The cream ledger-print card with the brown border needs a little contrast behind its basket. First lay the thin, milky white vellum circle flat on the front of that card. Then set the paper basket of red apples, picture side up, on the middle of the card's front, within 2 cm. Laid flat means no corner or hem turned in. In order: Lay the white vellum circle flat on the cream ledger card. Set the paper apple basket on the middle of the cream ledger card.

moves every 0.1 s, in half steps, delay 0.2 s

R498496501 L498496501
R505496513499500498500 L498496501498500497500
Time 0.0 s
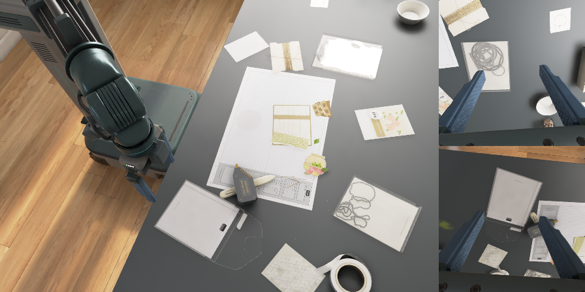C559 R454658323499600500532500595080e440595345 L568658479500600500532500595080e544595487

R517496530497502495500 L498496501496500489500
R531496551496502489500 L498494504494500481500
R542494570494502485500 L498490504492500474500
R551492582494504485500 L499486503490500471500
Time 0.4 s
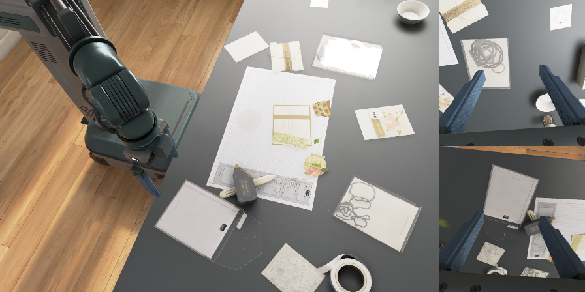C559 R457658327502600499533500594080e441595348 L568657479506600498532500595080e542595488

R553492585495504482500 L498482501489500469500
R555490586494504481500 L498478501489500467500
R554490587494504481500 L497472502488500467500
R554488587495504482500 L498468504488500467500
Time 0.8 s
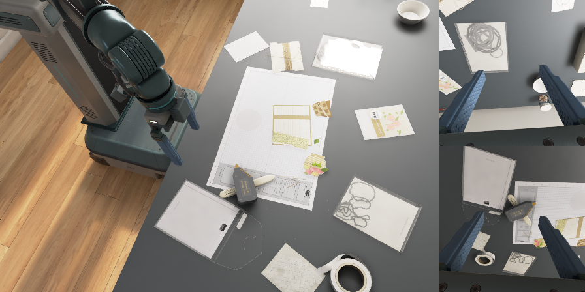C559 R470657347516599493536500593080e443595370 L568654479530595490532500595080e525595493

R554486587495504482500 L498464501488500467500
R555484586493504483500 L498460501488500467500
R554484587493504483500 L497456502488500467500
R554482587495504482500 L497452502488500467500
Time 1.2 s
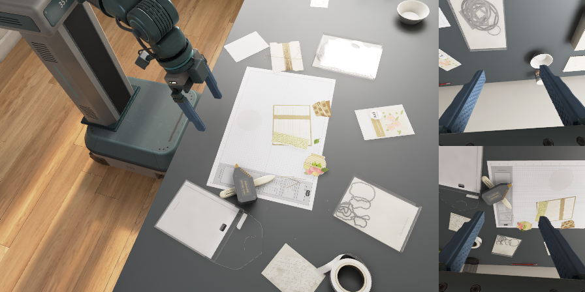C559 R480655363527596489538500592080e445595385 L568648480549586484532500595080e514595497

R553482585494504481500 L497448502488500467500
R550480580493504483500 L498448501489500469500
R547480575494502485500 L498450501491500473500
R536484560495502487500 L498458501492500477500
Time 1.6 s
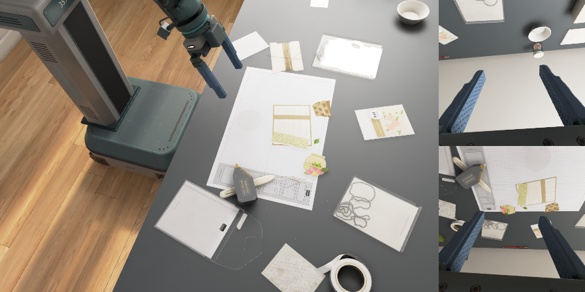C559 R494651384539590481542501591080e448595409 L567637480570568477532500595080e500595502

R524488542497502490500 L496468500494500485500
R513492523 L497480502497500490500
R505494509
R499496503 L498496501
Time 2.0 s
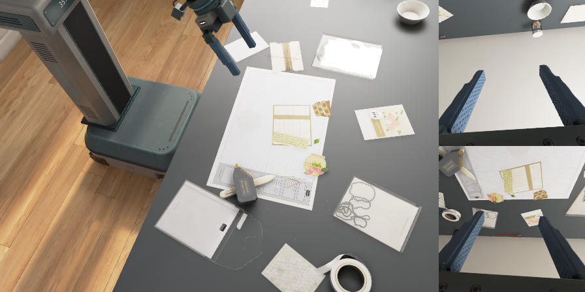C559 R500649393544587478543500590080e449595417 L567631480577558474531500595080e495595503

hold
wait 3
L496496500
hold
hold
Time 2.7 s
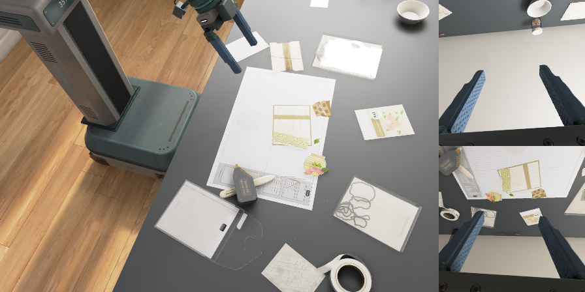C559 R500649394545587478543500590080e449595418 L567631480578557474531500595080e495595503

hold
R498500501 L498500501
R498508501e500512500 L498508501e501512502
R498518501e498522501 L498518501e501522502
R498530501e498534501 L498530501e498534501
R498540501e500540500 L497540502e500540500
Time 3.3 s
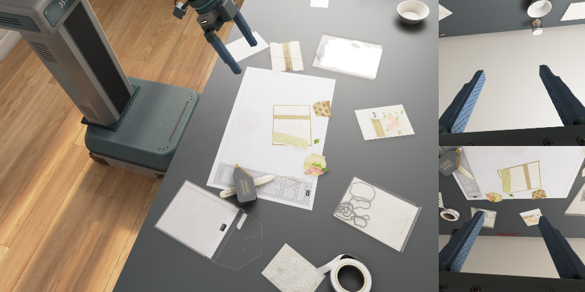C559 R500651394545587478543500590080e449597418 L567632480578557474532500595080e494597503

R498548501e503544498 L497548502e503544501
R498554501e507544496 L498554501e506544499
R498554501499500498500e505544497 L498552501e506544499
R497550499e500544500 L498546501e502544499
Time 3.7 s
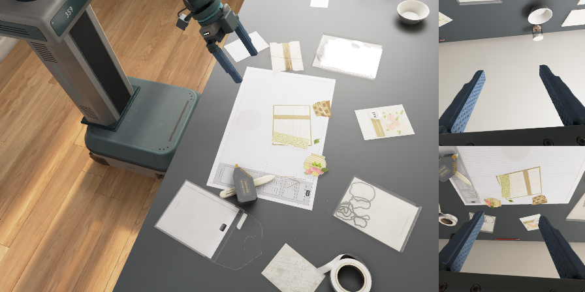C559 R500659394544587479543500590080e450604418 L567640480577558474532500595080e494604503

R496550500e500544500 L498546501e502544499
R497550502e500544500 L498546501e502544499
R498548501e500544500 L498546501e500544500
R498548501e500544500 L498546501e500544500
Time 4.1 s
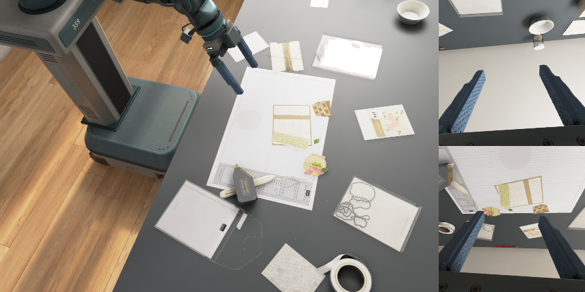C559 R500669394543588479543500590080e450614418 L567651480577559474531500595080e495614503

R498550501e502544499 L498548501e502544499
R498550501e502544499 L498546501e500544500
R498550501e502544499 L498546501e500544500
R498548501e500544500 L497544499e500544500
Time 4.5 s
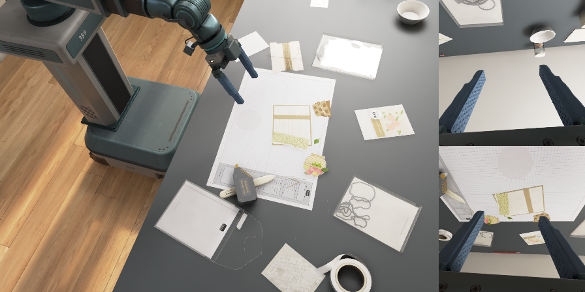C559 R500680394543588479543500590080e450626418 L567662480577559474531500595080e495626503

R498550501e502544499 L497546499e500544500
R498550501e502544499 L498548501e500544500
R498548501e500544500 L498546501e501544502
R498546501e500544500 L498544501e498544501
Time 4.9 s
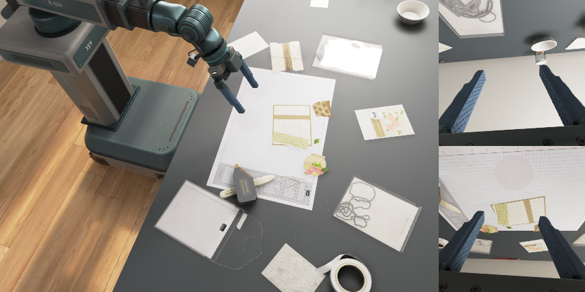C559 R500690394543588479543500590080e450636418 L567672480577559474532500595080e495636503

R498542501e496544500 L497540502e497544502
R498534501e494540501 L498530501e495540503
R498520501e496526500 L498518501e497526502
R497506499e497510499 L498506501e500510500
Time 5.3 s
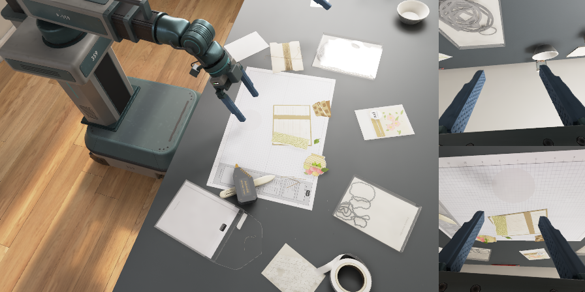C559 R500699394544587479543500590080e450644418 L567681480577558474532500595080e495644503

hold
hold
R500504500503500505500
R500510500506500510500
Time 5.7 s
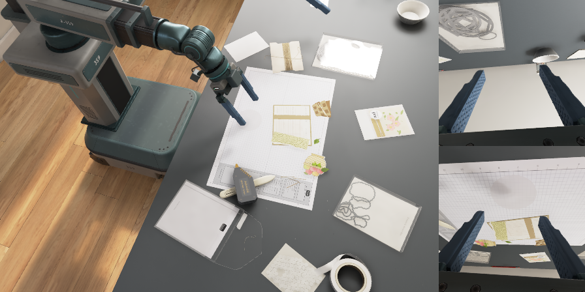C559 R500702394545587478543500590080e449647418 L567683480578557474532500595080e494647504

R500516500507500517500
R498520501510500522500
R500520500512500525500
R500518500512500525500
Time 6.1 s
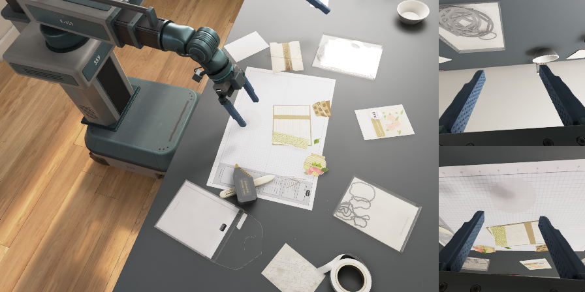C559 R500704393538590482543500590080e453647416 L567683480578557474531500595080e494647504

R498514501511500524500
R498510501509500520500
R498506501506500515500
R498502501506500510500
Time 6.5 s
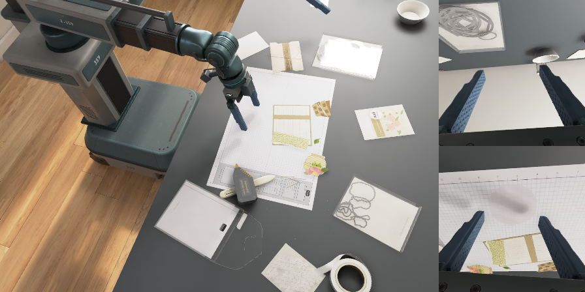C559 R500708393521597490543500590080e465647411 L567683480578557474532500595080e494647504

hold
hold
hold
hold
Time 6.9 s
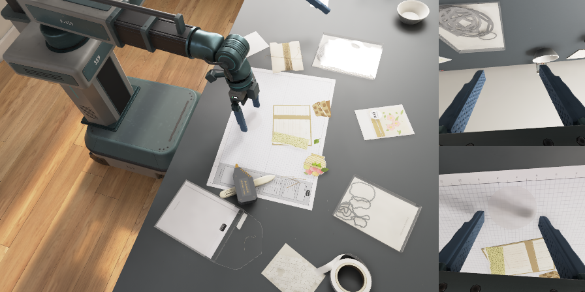C559 R500709393513599494543500590080e470647408 L567683480578557474532500595080e494647504

hold
R498498501
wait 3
R498500501 L498498501
R498502501 L498502501
R498504501 L498502501
R498504501 L498504501
R498506501 L498504501
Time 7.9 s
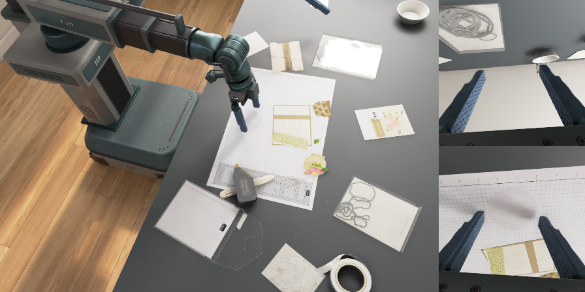C559 R500710393513599494543500590080e470648408 L567684480578557474532500595080e494648504

R498508501 L498506501
R498506501 L498506501
R498506501 L498506501
R500504500 L497504499
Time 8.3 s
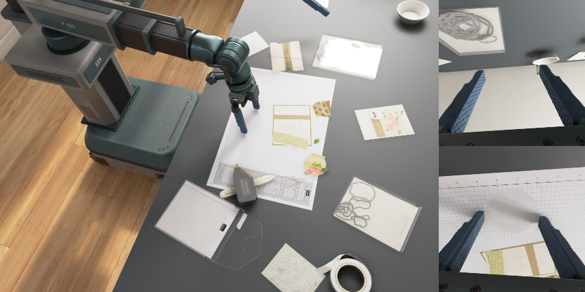C559 R500712394513599494543500590080e470649408 L567686480578557474532500595080e494649504

R500498500 L500496500
L502496499
hold
R498498501
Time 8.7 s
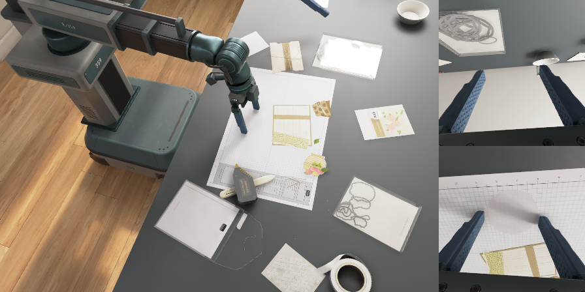C559 R500712394513599494543500590080e470650409 L567686480578557474531500595080e494650504

hold
hold
R498496501499500498500
R498496501498500497500
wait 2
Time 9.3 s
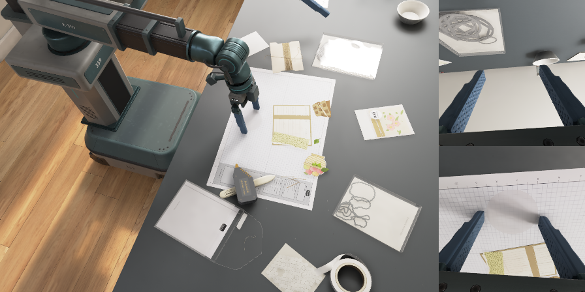C559 R500712394513599493543500590080e469650409 L567686480578557474531500595080e494650504

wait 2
R498496501500500500490
R498496501500500500490
R498496501500500500490
hold
R500496500500500500504
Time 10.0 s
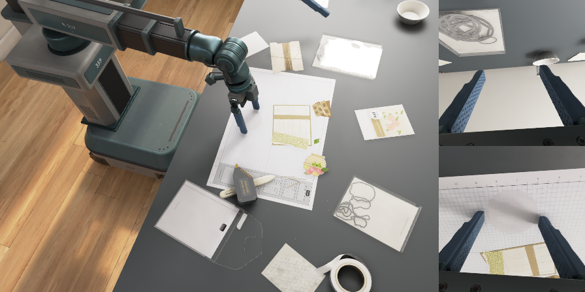C559 R500712394514599493543500590080e469650409 L567686480578557474532500595080e494650504

hold
R498496501502500499497
hold
R498496501500500500500
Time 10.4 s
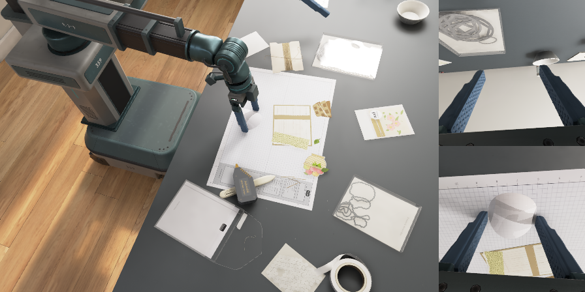C559 R500712394514599493543500590074e469650409 L567686480578557474531500595080e494650504

R498498501500500500494
R498496501500500500497
hold
hold
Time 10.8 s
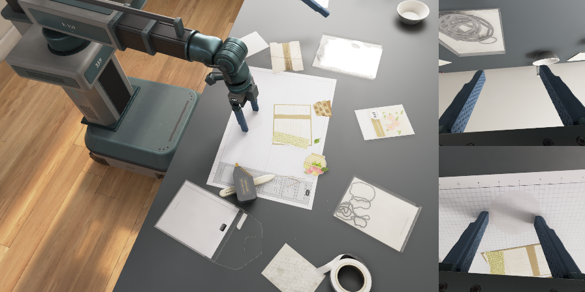C559 R500712394514599493543500590067e469650409 L567686480578557474531500595080e494650504

R500498500
hold
hold
hold
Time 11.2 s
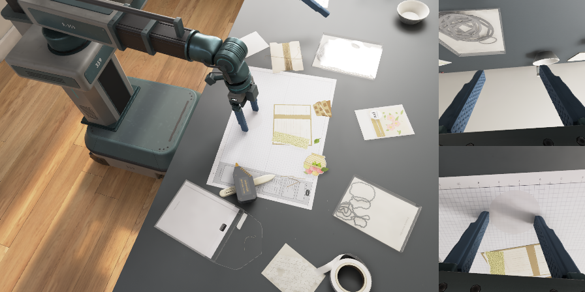C559 R500712394514599493543500590066e469650409 L567686480578557474532500595080e494650504

hold
R498498501500500500503
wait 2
R498498501499500498494
R498498501499500498488
R498498501499500498500
hold
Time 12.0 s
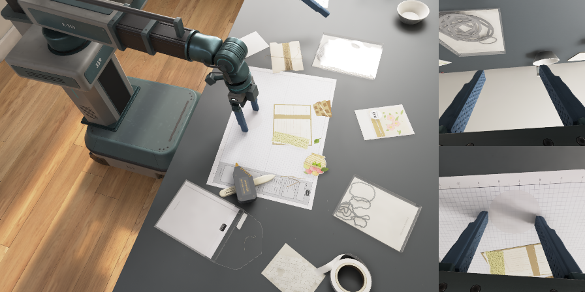C559 R500712394515599493543500590069e468650409 L567686480578557474532500595080e494650504

hold
hold
hold
hold
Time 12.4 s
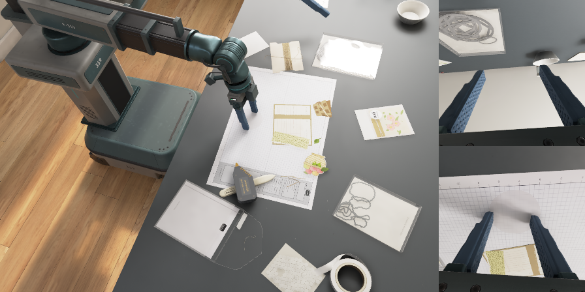C559 R500712394515599493543500590054e468650409 L567686480578557474531500595080e494650504

hold
R500494500496500493515
R501492502495500487526
R500492504496500489500
R502492503495500491500
hold
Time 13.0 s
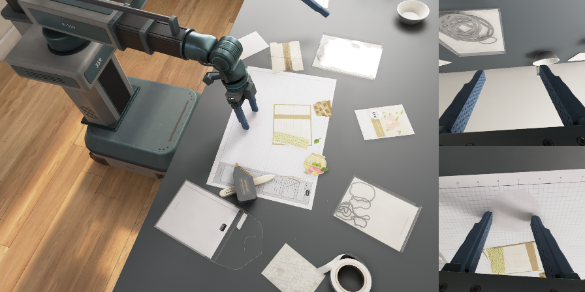C559 R501711394521597490543500590071e465650411 L567686480578557474532500595080e494650504

hold
hold
hold
hold
R497500502502500503500
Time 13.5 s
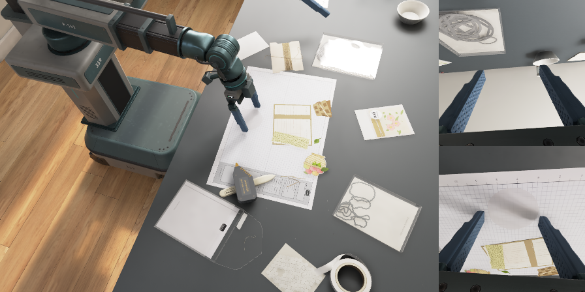C559 R501711394523597489543500590080e464650412 L567686480578557474532500595080e494650504

R497502502504500507500
R498504501506500510500
R499504503507500512500
R499502503504500511500
R498500501502500508500
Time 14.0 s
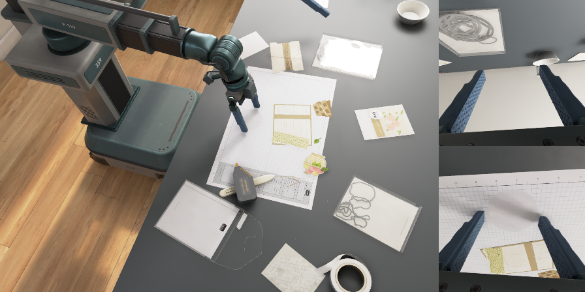C559 R501712394518598492543500590080e467650411 L567686480578557474532500595080e494650504

hold
hold
hold
hold
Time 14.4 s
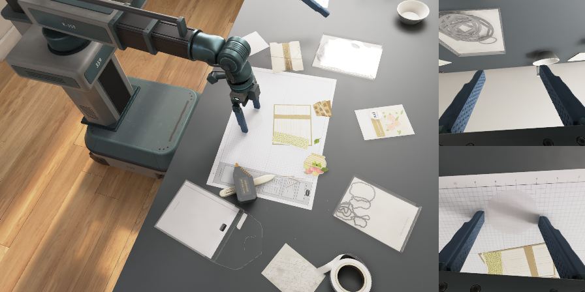C559 R501712394512599494543500590080e470650409 L567686480578557474532500595080e494650504

hold
hold
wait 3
R498498501501500502500
hold
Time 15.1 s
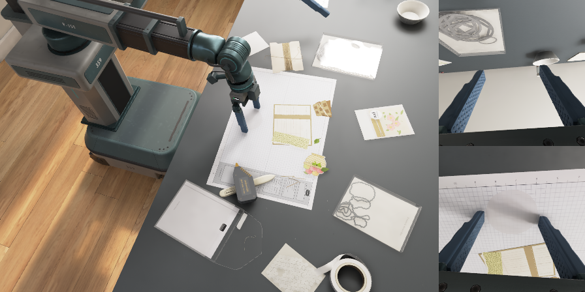C559 R501712394512599494543500590080e470650409 L567686480578557474531500595080e494650504

hold
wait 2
R500498500500500500492
hold
hold
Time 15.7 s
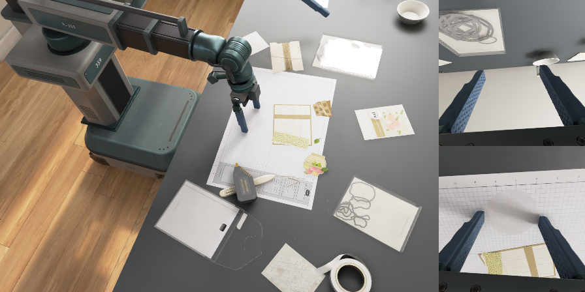C559 R501712394511599494543500590080e471650409 L567686480578557474532500595080e494650504

hold
hold
R498498501
R498498501499500498496
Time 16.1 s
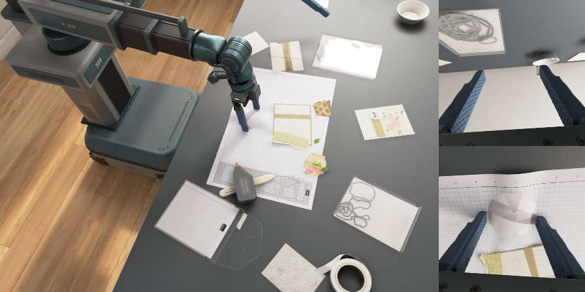C559 R501712394511599494543500590072e471650409 L567686480578557474532500595080e494650504

hold
hold
hold
hold
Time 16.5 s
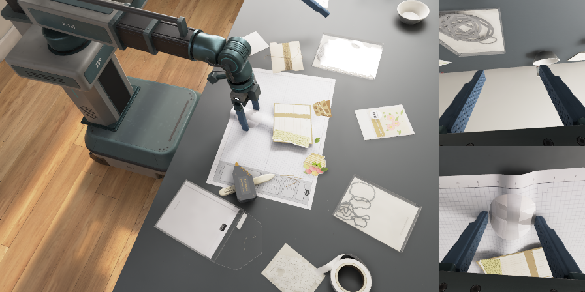C559 R501712395512599494543500590068e471650409 L567686480578557474532500595080e494650504

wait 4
R498498501499500498500
hold
hold
hold
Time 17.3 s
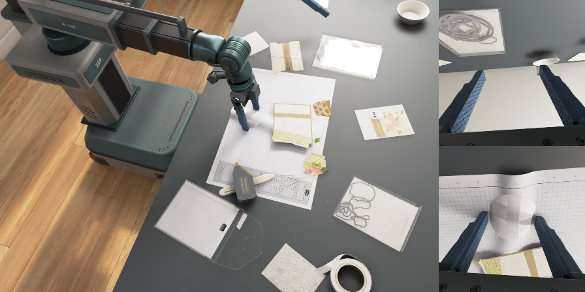C559 R501712395512599494543500590068e470650409 L567686480578557474532500595080e494650504

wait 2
R498498501501500497490
R500498500501500497490
R499498498499500498490
hold
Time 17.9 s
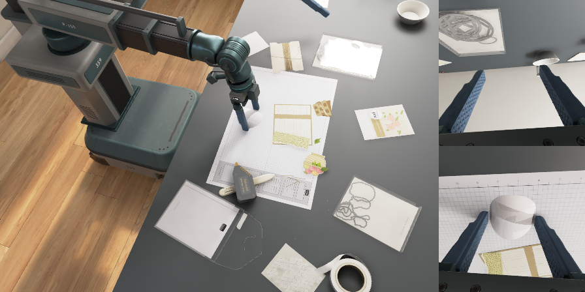C559 R501712395513599494543500590068e470650409 L567686480578557474532500595080e494650504

R498498501
R498498501500500500490
R498498501500500500495
R498498501500500500504
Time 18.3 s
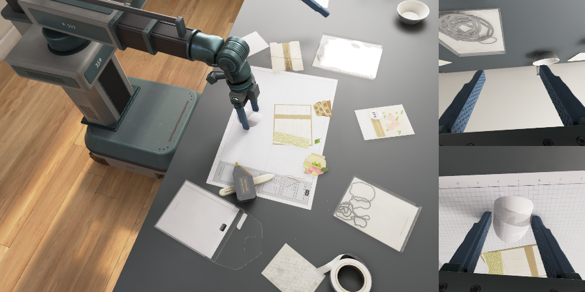C559 R501712394513599494543500590051e470650409 L567686480578557474531500595080e494650504

hold
hold
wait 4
R498496501496500493500
R500492500494500485500
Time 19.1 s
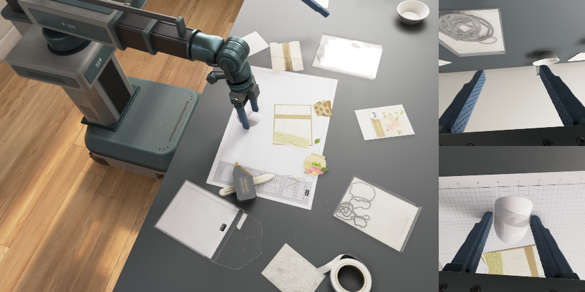C559 R501712394513599494543500590055e470650409 L567686480578557474532500595080e494650504

R503486501490500478500
R508480498487500473500
R519474496485500469500
R534470495485498469500
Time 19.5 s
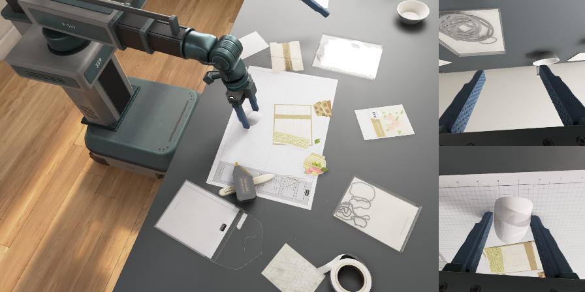C559 R501711394522597490543500590055e464650412 L567686480578557474532500595080e494650504

R554474490488496475500
R570480486493496483500
R579492485 L498498501
R579502485502498503500
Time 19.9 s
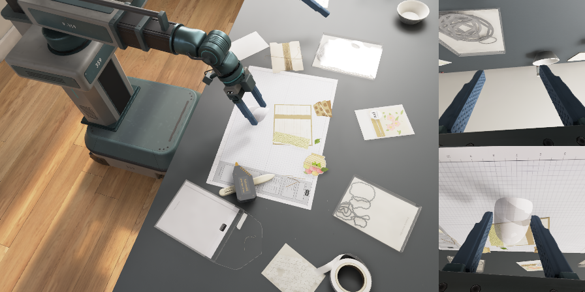C559 R511705392543588480541500591055e462650415 L567686480578557474531500595080e494650504

R570514486506496515500
R558522488511496524500
R538522494511498528500
R521518497510498526500
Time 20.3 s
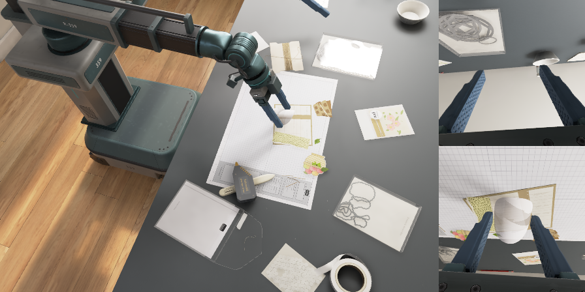C559 R526707389540590483540500592055e477650411 L567686480578558474532500595080e494650504

R506510499509500520500
R500506500507500512500
R498500501504500507500
R498498501
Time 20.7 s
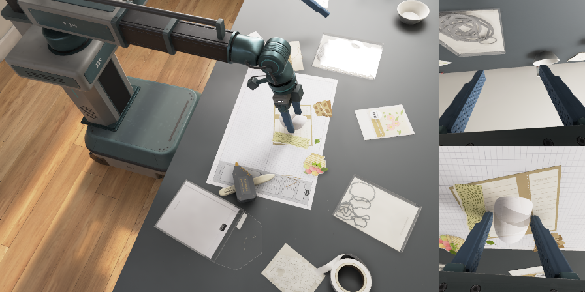C559 R532711388523597490539500592055e494650404 L567686480578557474532500595080e494650504

hold
hold
hold
hold
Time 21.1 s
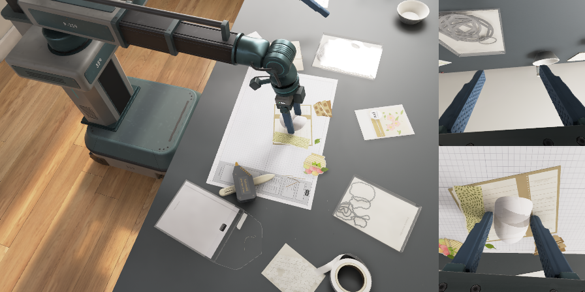C559 R532712388520598492539500592055e496650403 L567686480578557474531500595080e494650504

R498494501499500498512
R498494501498500497525
hold
hold
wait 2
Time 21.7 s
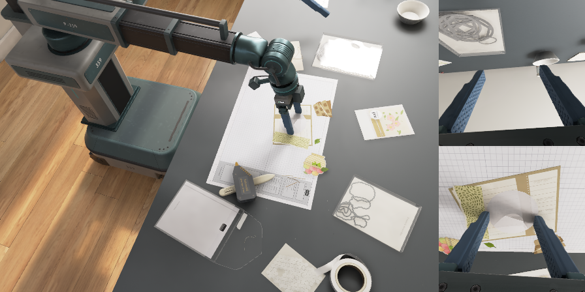C559 R532711388521597491539500592072e495650404 L567686480578557474531500595080e494650504

hold
R498494501496500493500
R499488498494500485500
R500482491493500479500
R504476479490500474500
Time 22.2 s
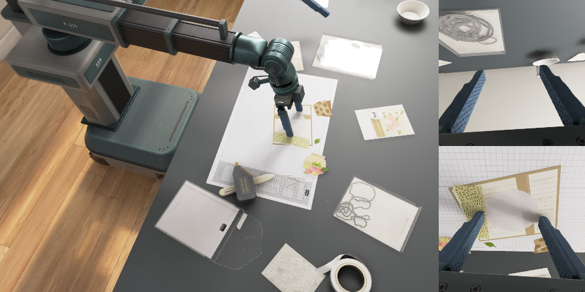C559 R532711388523597490539500592080e494650405 L567686480578557474532500595080e494650504

R515472457487500473500
R523472434488502475500
R528480415493502483500
R529490410499502494497
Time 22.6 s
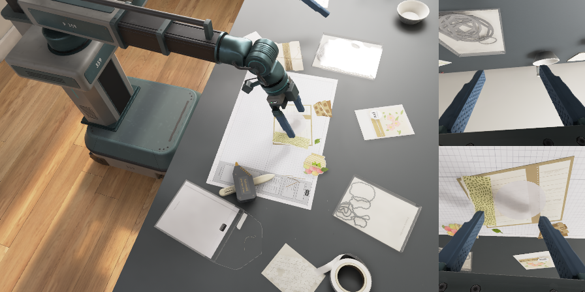C559 R533707383539590484538500592080e486650404 L567686480578557474532500595080e494650504

R532502411502502503500
R530508414503502510496
R523514432507502517500
R516518452509500520500
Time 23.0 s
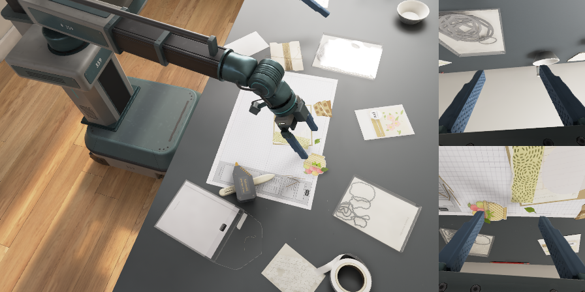C559 R541706362543588481540500592078e493650384 L567686480578557474532500595080e494650504

R509514474507500517500
R501506493505500513500
R497500502
hold
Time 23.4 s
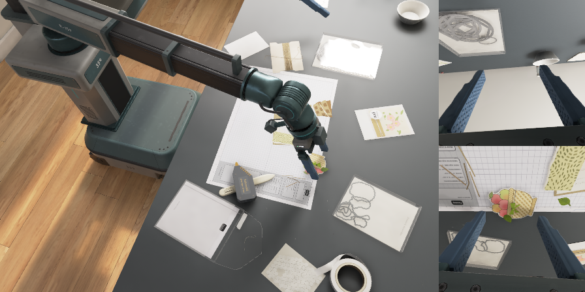C559 R544709353532594486540499592076e502650375 L567687480578557474532500595080e494650504

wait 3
L498496501
hold
hold
R498500501501500506500
R498502501504500511500
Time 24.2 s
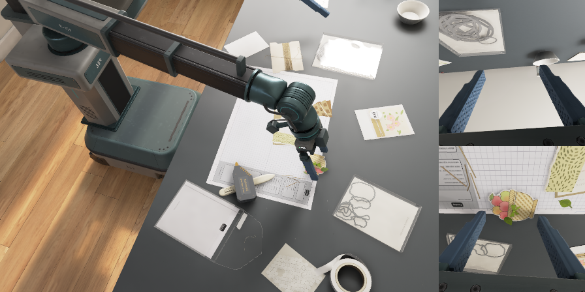C559 R544710353530595487540500592076e504650375 L567686480578557474531500595080e494650504

R501504502505500513500
R498504501506500515500
R498502501507500512500
R500500500505500509500
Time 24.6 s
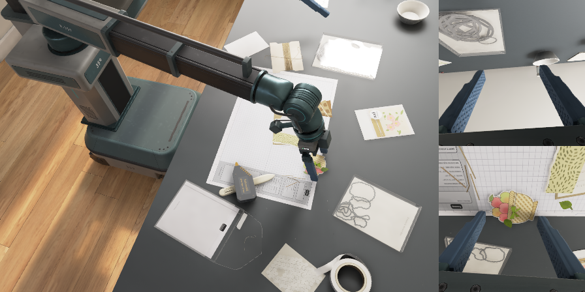C559 R544711353523597489540500592076e508650373 L567686480578557474531500595080e494650504

hold
hold
hold
R498496501
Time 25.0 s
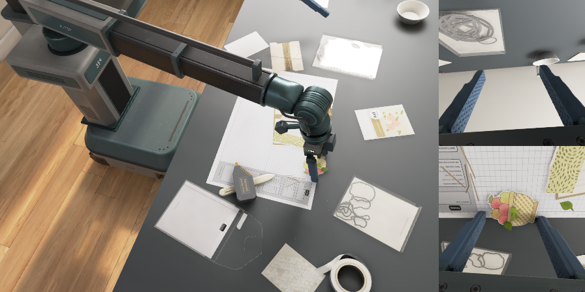C559 R544712353517598493540500592076e512650371 L567686480578557474531500595080e494650504

hold
R498496501501500502500
hold
R498496501499500503500
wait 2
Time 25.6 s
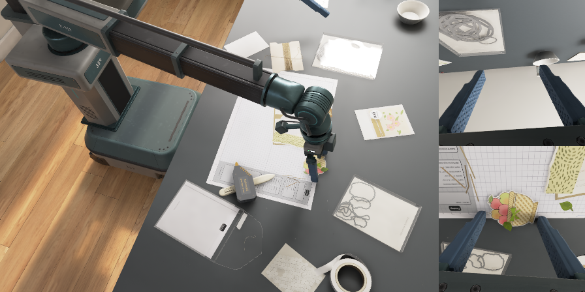C559 R544712353516599493540500592076e513650371 L567686480578557474531500595080e494650504

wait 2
R500496500499500498500
R500494500499500498492
hold
R498496501500500500494
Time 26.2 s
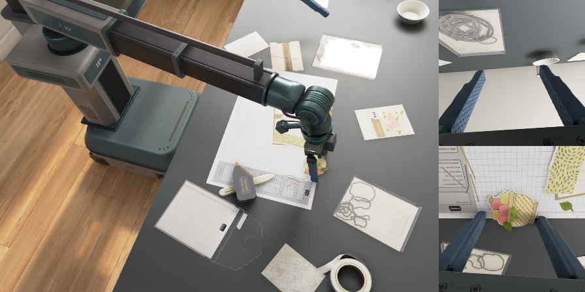C559 R544712353516599493540500592076e513650371 L567686480578557474531500595080e494650504

hold
hold
hold
R498496501499500498492
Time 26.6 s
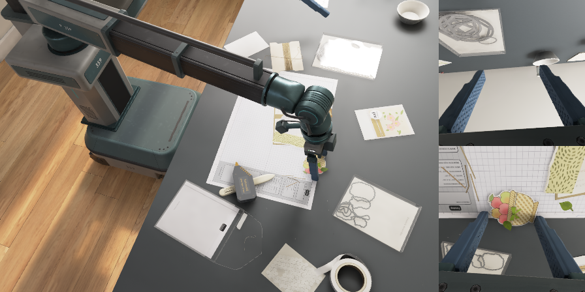C559 R544712353516599493540500592068e513650371 L567686480578557474531500595080e494650504

hold
hold
hold
hold
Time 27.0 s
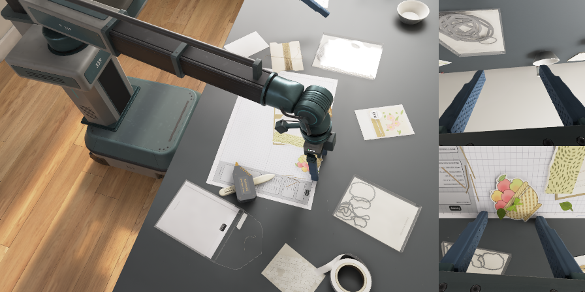C559 R544712353516598492540500592070e512650371 L567686480578557474531500595080e494650504

hold
hold
hold
R498494501497500495500
R498490501495502487503
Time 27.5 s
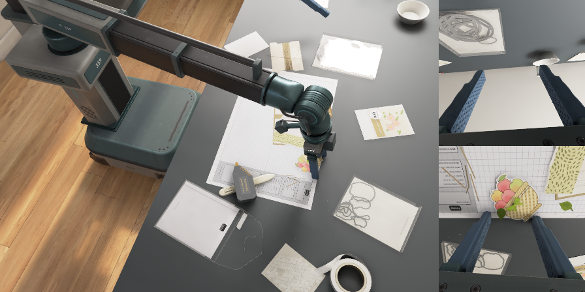C559 R544712353516598492540500592060e512650371 L567686480578557474531500595080e494650504

R495486503492506482500
R491482505490514478506
R486484508491522484500
R483488510494530490504
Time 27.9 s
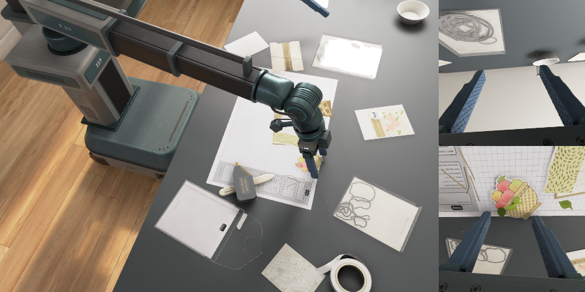C559 R543711353526596487543500590066e507650374 L567686480578557474532500595080e494650504

R485492511497534495500
R484496512499534498504
R483500510501534502500
R481502511505532504503
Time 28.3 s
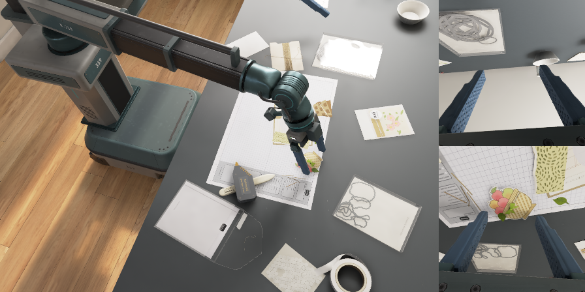C559 R540709355528593477563500578074e501650382 L567686480578557474531500595080e494650504

R485504511508528507500
R488506507509524508500
R493506504509514508500
R497504502508504507500
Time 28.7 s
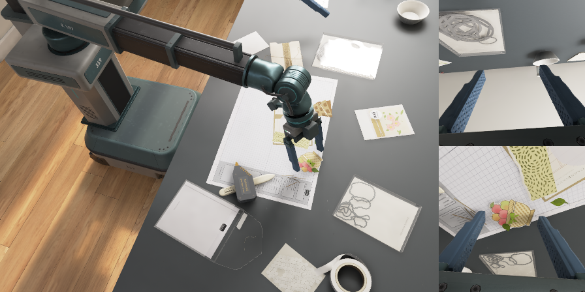C559 R537710357519595476579500562077e502650385 L567686480578557474532500595080e494650504

R497502502506500503500
hold
hold
R500496500
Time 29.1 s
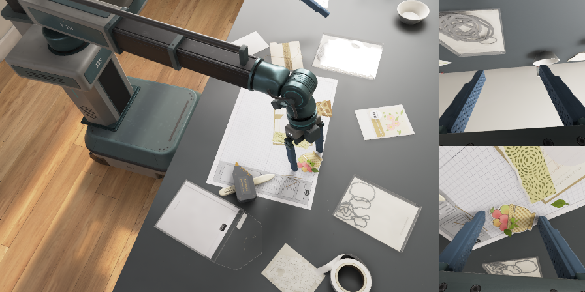C559 R536711358514597481581500558077e505650382 L567686480578557474531500595080e494650504

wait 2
R500500500505500504500
R500502500509500508500
R500502500511500507500
R498500501508500507500
R498498501505500504500
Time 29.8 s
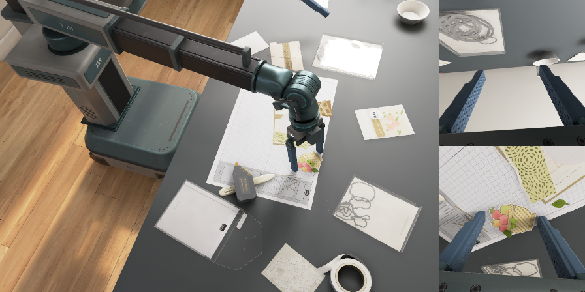C559 R537712358511598484581501558077e508650380 L567686480578557474531500595080e494650504

hold
hold
hold
hold
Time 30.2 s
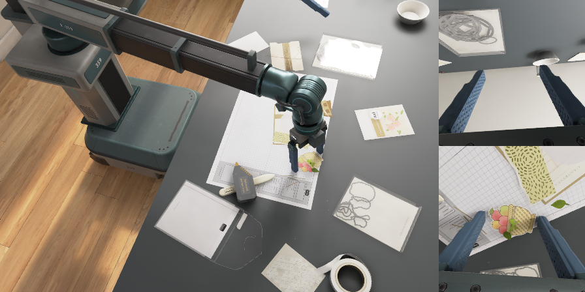C559 R537712358508599488581501558077e510650378 L567686480578557474531500595080e494650504

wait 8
R498496501499500498500
hold
R498496501499500498500
hold
hold
hold
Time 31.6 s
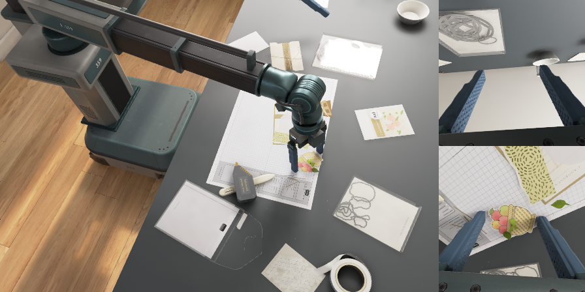C559 R537712358509599488581500558077e509650378 L567686480578557474531500595080e494650504

hold
R498496501500500500492
R498496501499500498490
R500496500499500498490
hold
R500496500500500500492
hold
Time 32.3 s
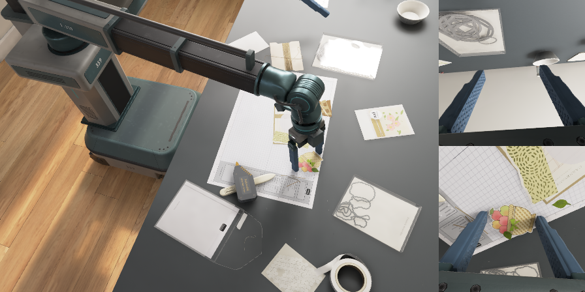C559 R537712358509599487581500558067e509650379 L567686480578557474532500595080e494650504

R498496501
hold
hold
hold
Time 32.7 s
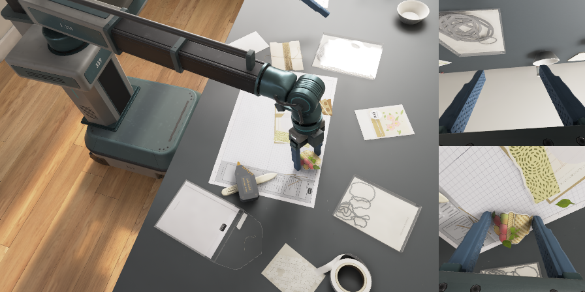C559 R537712358509599487581500558060e509650378 L567686480578557474532500595080e494650504

R498496501500500500503
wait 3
R498496501500500500497
hold
hold
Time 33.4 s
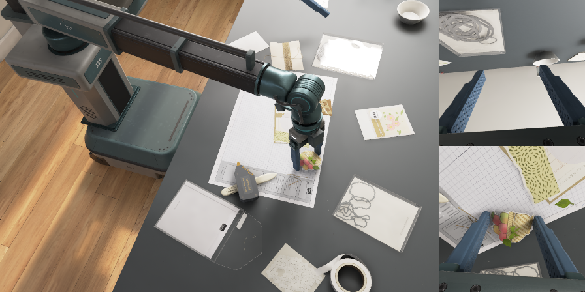C559 R537712358509599487581500558063e509650379 L567686480578557474531500595080e494650504

R500494500494500494497
R498490501488500491490
R497484506480500486500
R496478514476500482509
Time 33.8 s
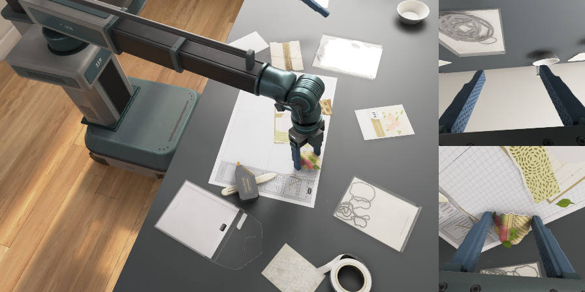C559 R537712358511598485581500559052e507650381 L567686480578557474531500595080e494650504

R491472528473498481500
R489470541473496481500
R485472559479492484500
R481480573487492489500
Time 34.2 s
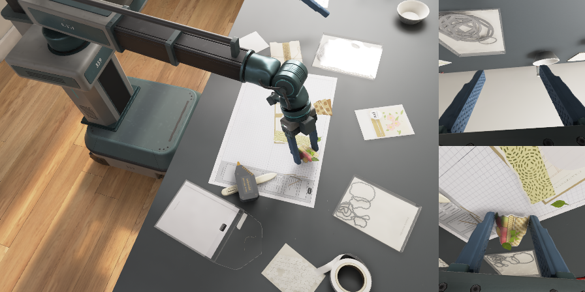C559 R536709361522593470581500559050e500650391 L567686480578557474531500595080e494650504

R481490580495492496500
R482500582501490502500
R482512574510490510500
R485522566519492517500
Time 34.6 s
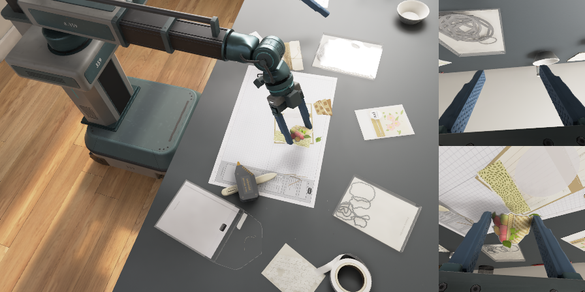C559 R532705375531587462577500563059e489650409 L567686480578557474531500595080e494650504

R489524545522496519500
R492520527521498518500
R496512514518498515500
R498506505510498510500
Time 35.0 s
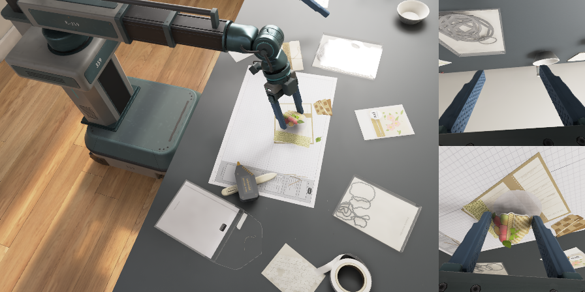C559 R529709389524594474574501568059e491650414 L567686480578557474532500595080e494650504

R498502501505500504500
R497498499
hold
R499498498500500500500
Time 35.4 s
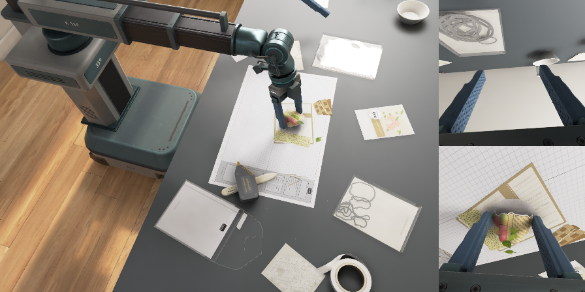C559 R529711391516597482573500568059e495650411 L567686480578557474531500595080e494650504

R499498498500500500510
hold
hold
hold
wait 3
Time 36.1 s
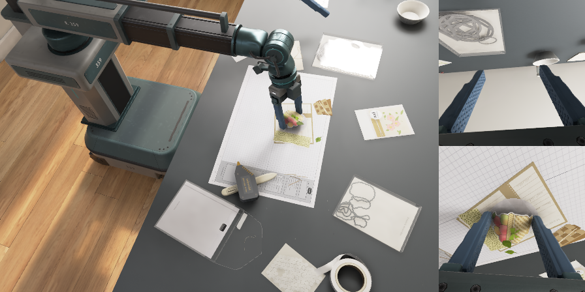C559 R529711391516597483573500568059e495650411 L567686480578557474532500595080e494650504

hold
R498498501500500500497
hold
R498498501500500500496
R498496501500500500509
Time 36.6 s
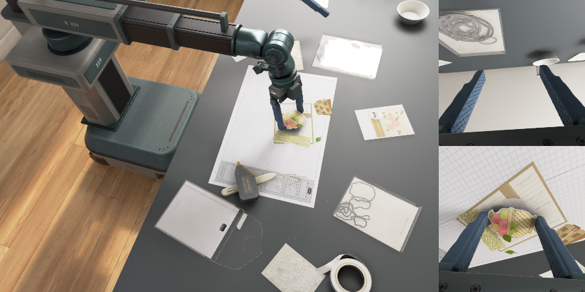C559 R529711391516597483573500568070e496650411 L567686480578557474532500595080e494650504

R498496501500500500512
hold
hold
hold
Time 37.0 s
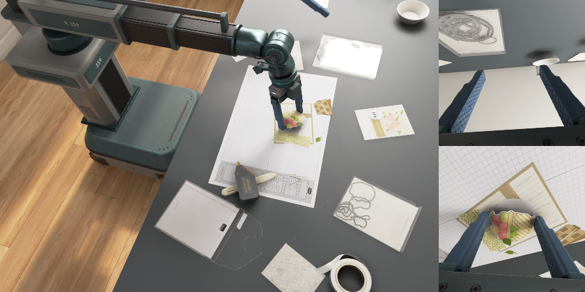C559 R529711391516597483573500568070e496650411 L567686480578557474532500595080e494650504

hold
hold
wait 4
R497494499494500494500
R497488499489500488500
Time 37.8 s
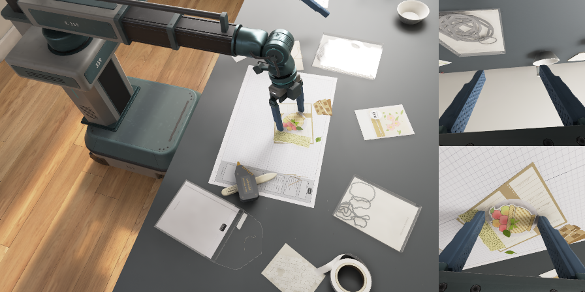C559 R529711391516597483573500568078e496650411 L567686480578557474532500595080e494650504

R495482503484498484500
R490476506480496481500
R473474513480488481500
R455474521483478482500
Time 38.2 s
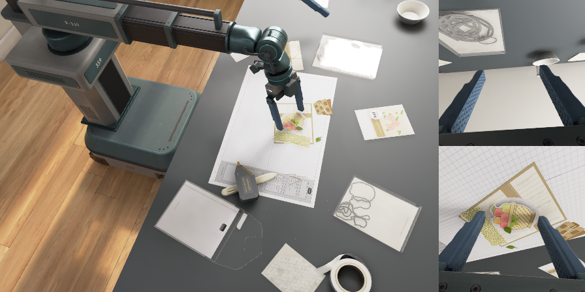C559 R529710391523594476573500569078e491650414 L567686480578557474531500595080e494650504

R442476524486472483500
R439476526489470485500
R439478526489470485500
R440476527491472484500
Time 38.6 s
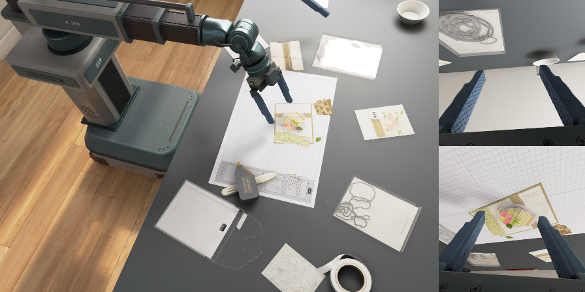C559 R520705394539587469562500579078e472650422 L567686480578557474532500595080e494650504

R445476524491474484500
R455476518492478486500
R470478512495486487500
R483482507496494489500
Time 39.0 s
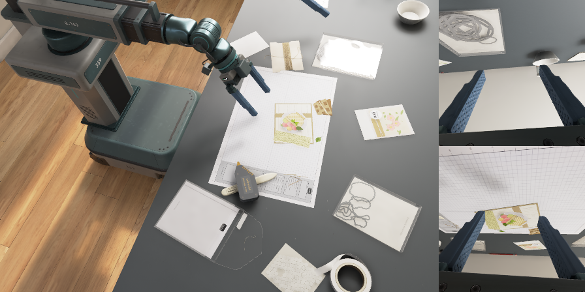C559 R508700400554580473544500590078e450650426 L567686480578557474532500595080e494650504

R492488502
hold
hold
hold
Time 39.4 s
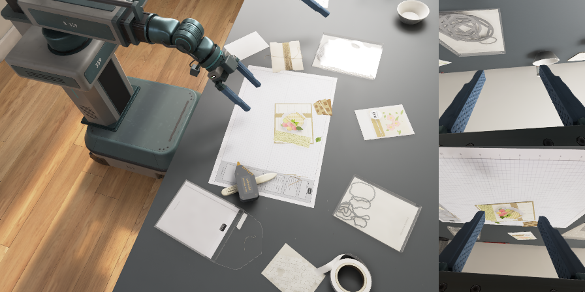C559 R503697402562574475538500593078e441650427 L567686480578557474531500595080e494650504

hold
hold
hold
hold
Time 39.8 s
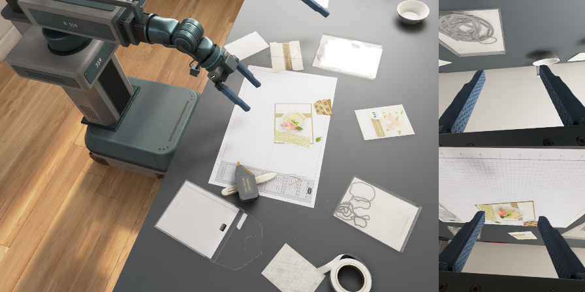C559 R503697402562574475538500593078e441650427 L567686480578557474532500595080e494650504

hold
hold
hold
hold
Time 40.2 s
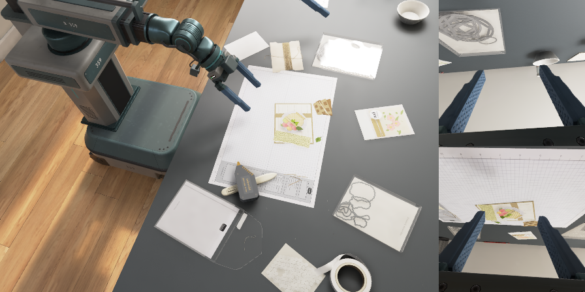C559 R503697402562574475538500593078e441650427 L567686480578557474532500595080e494650504

done
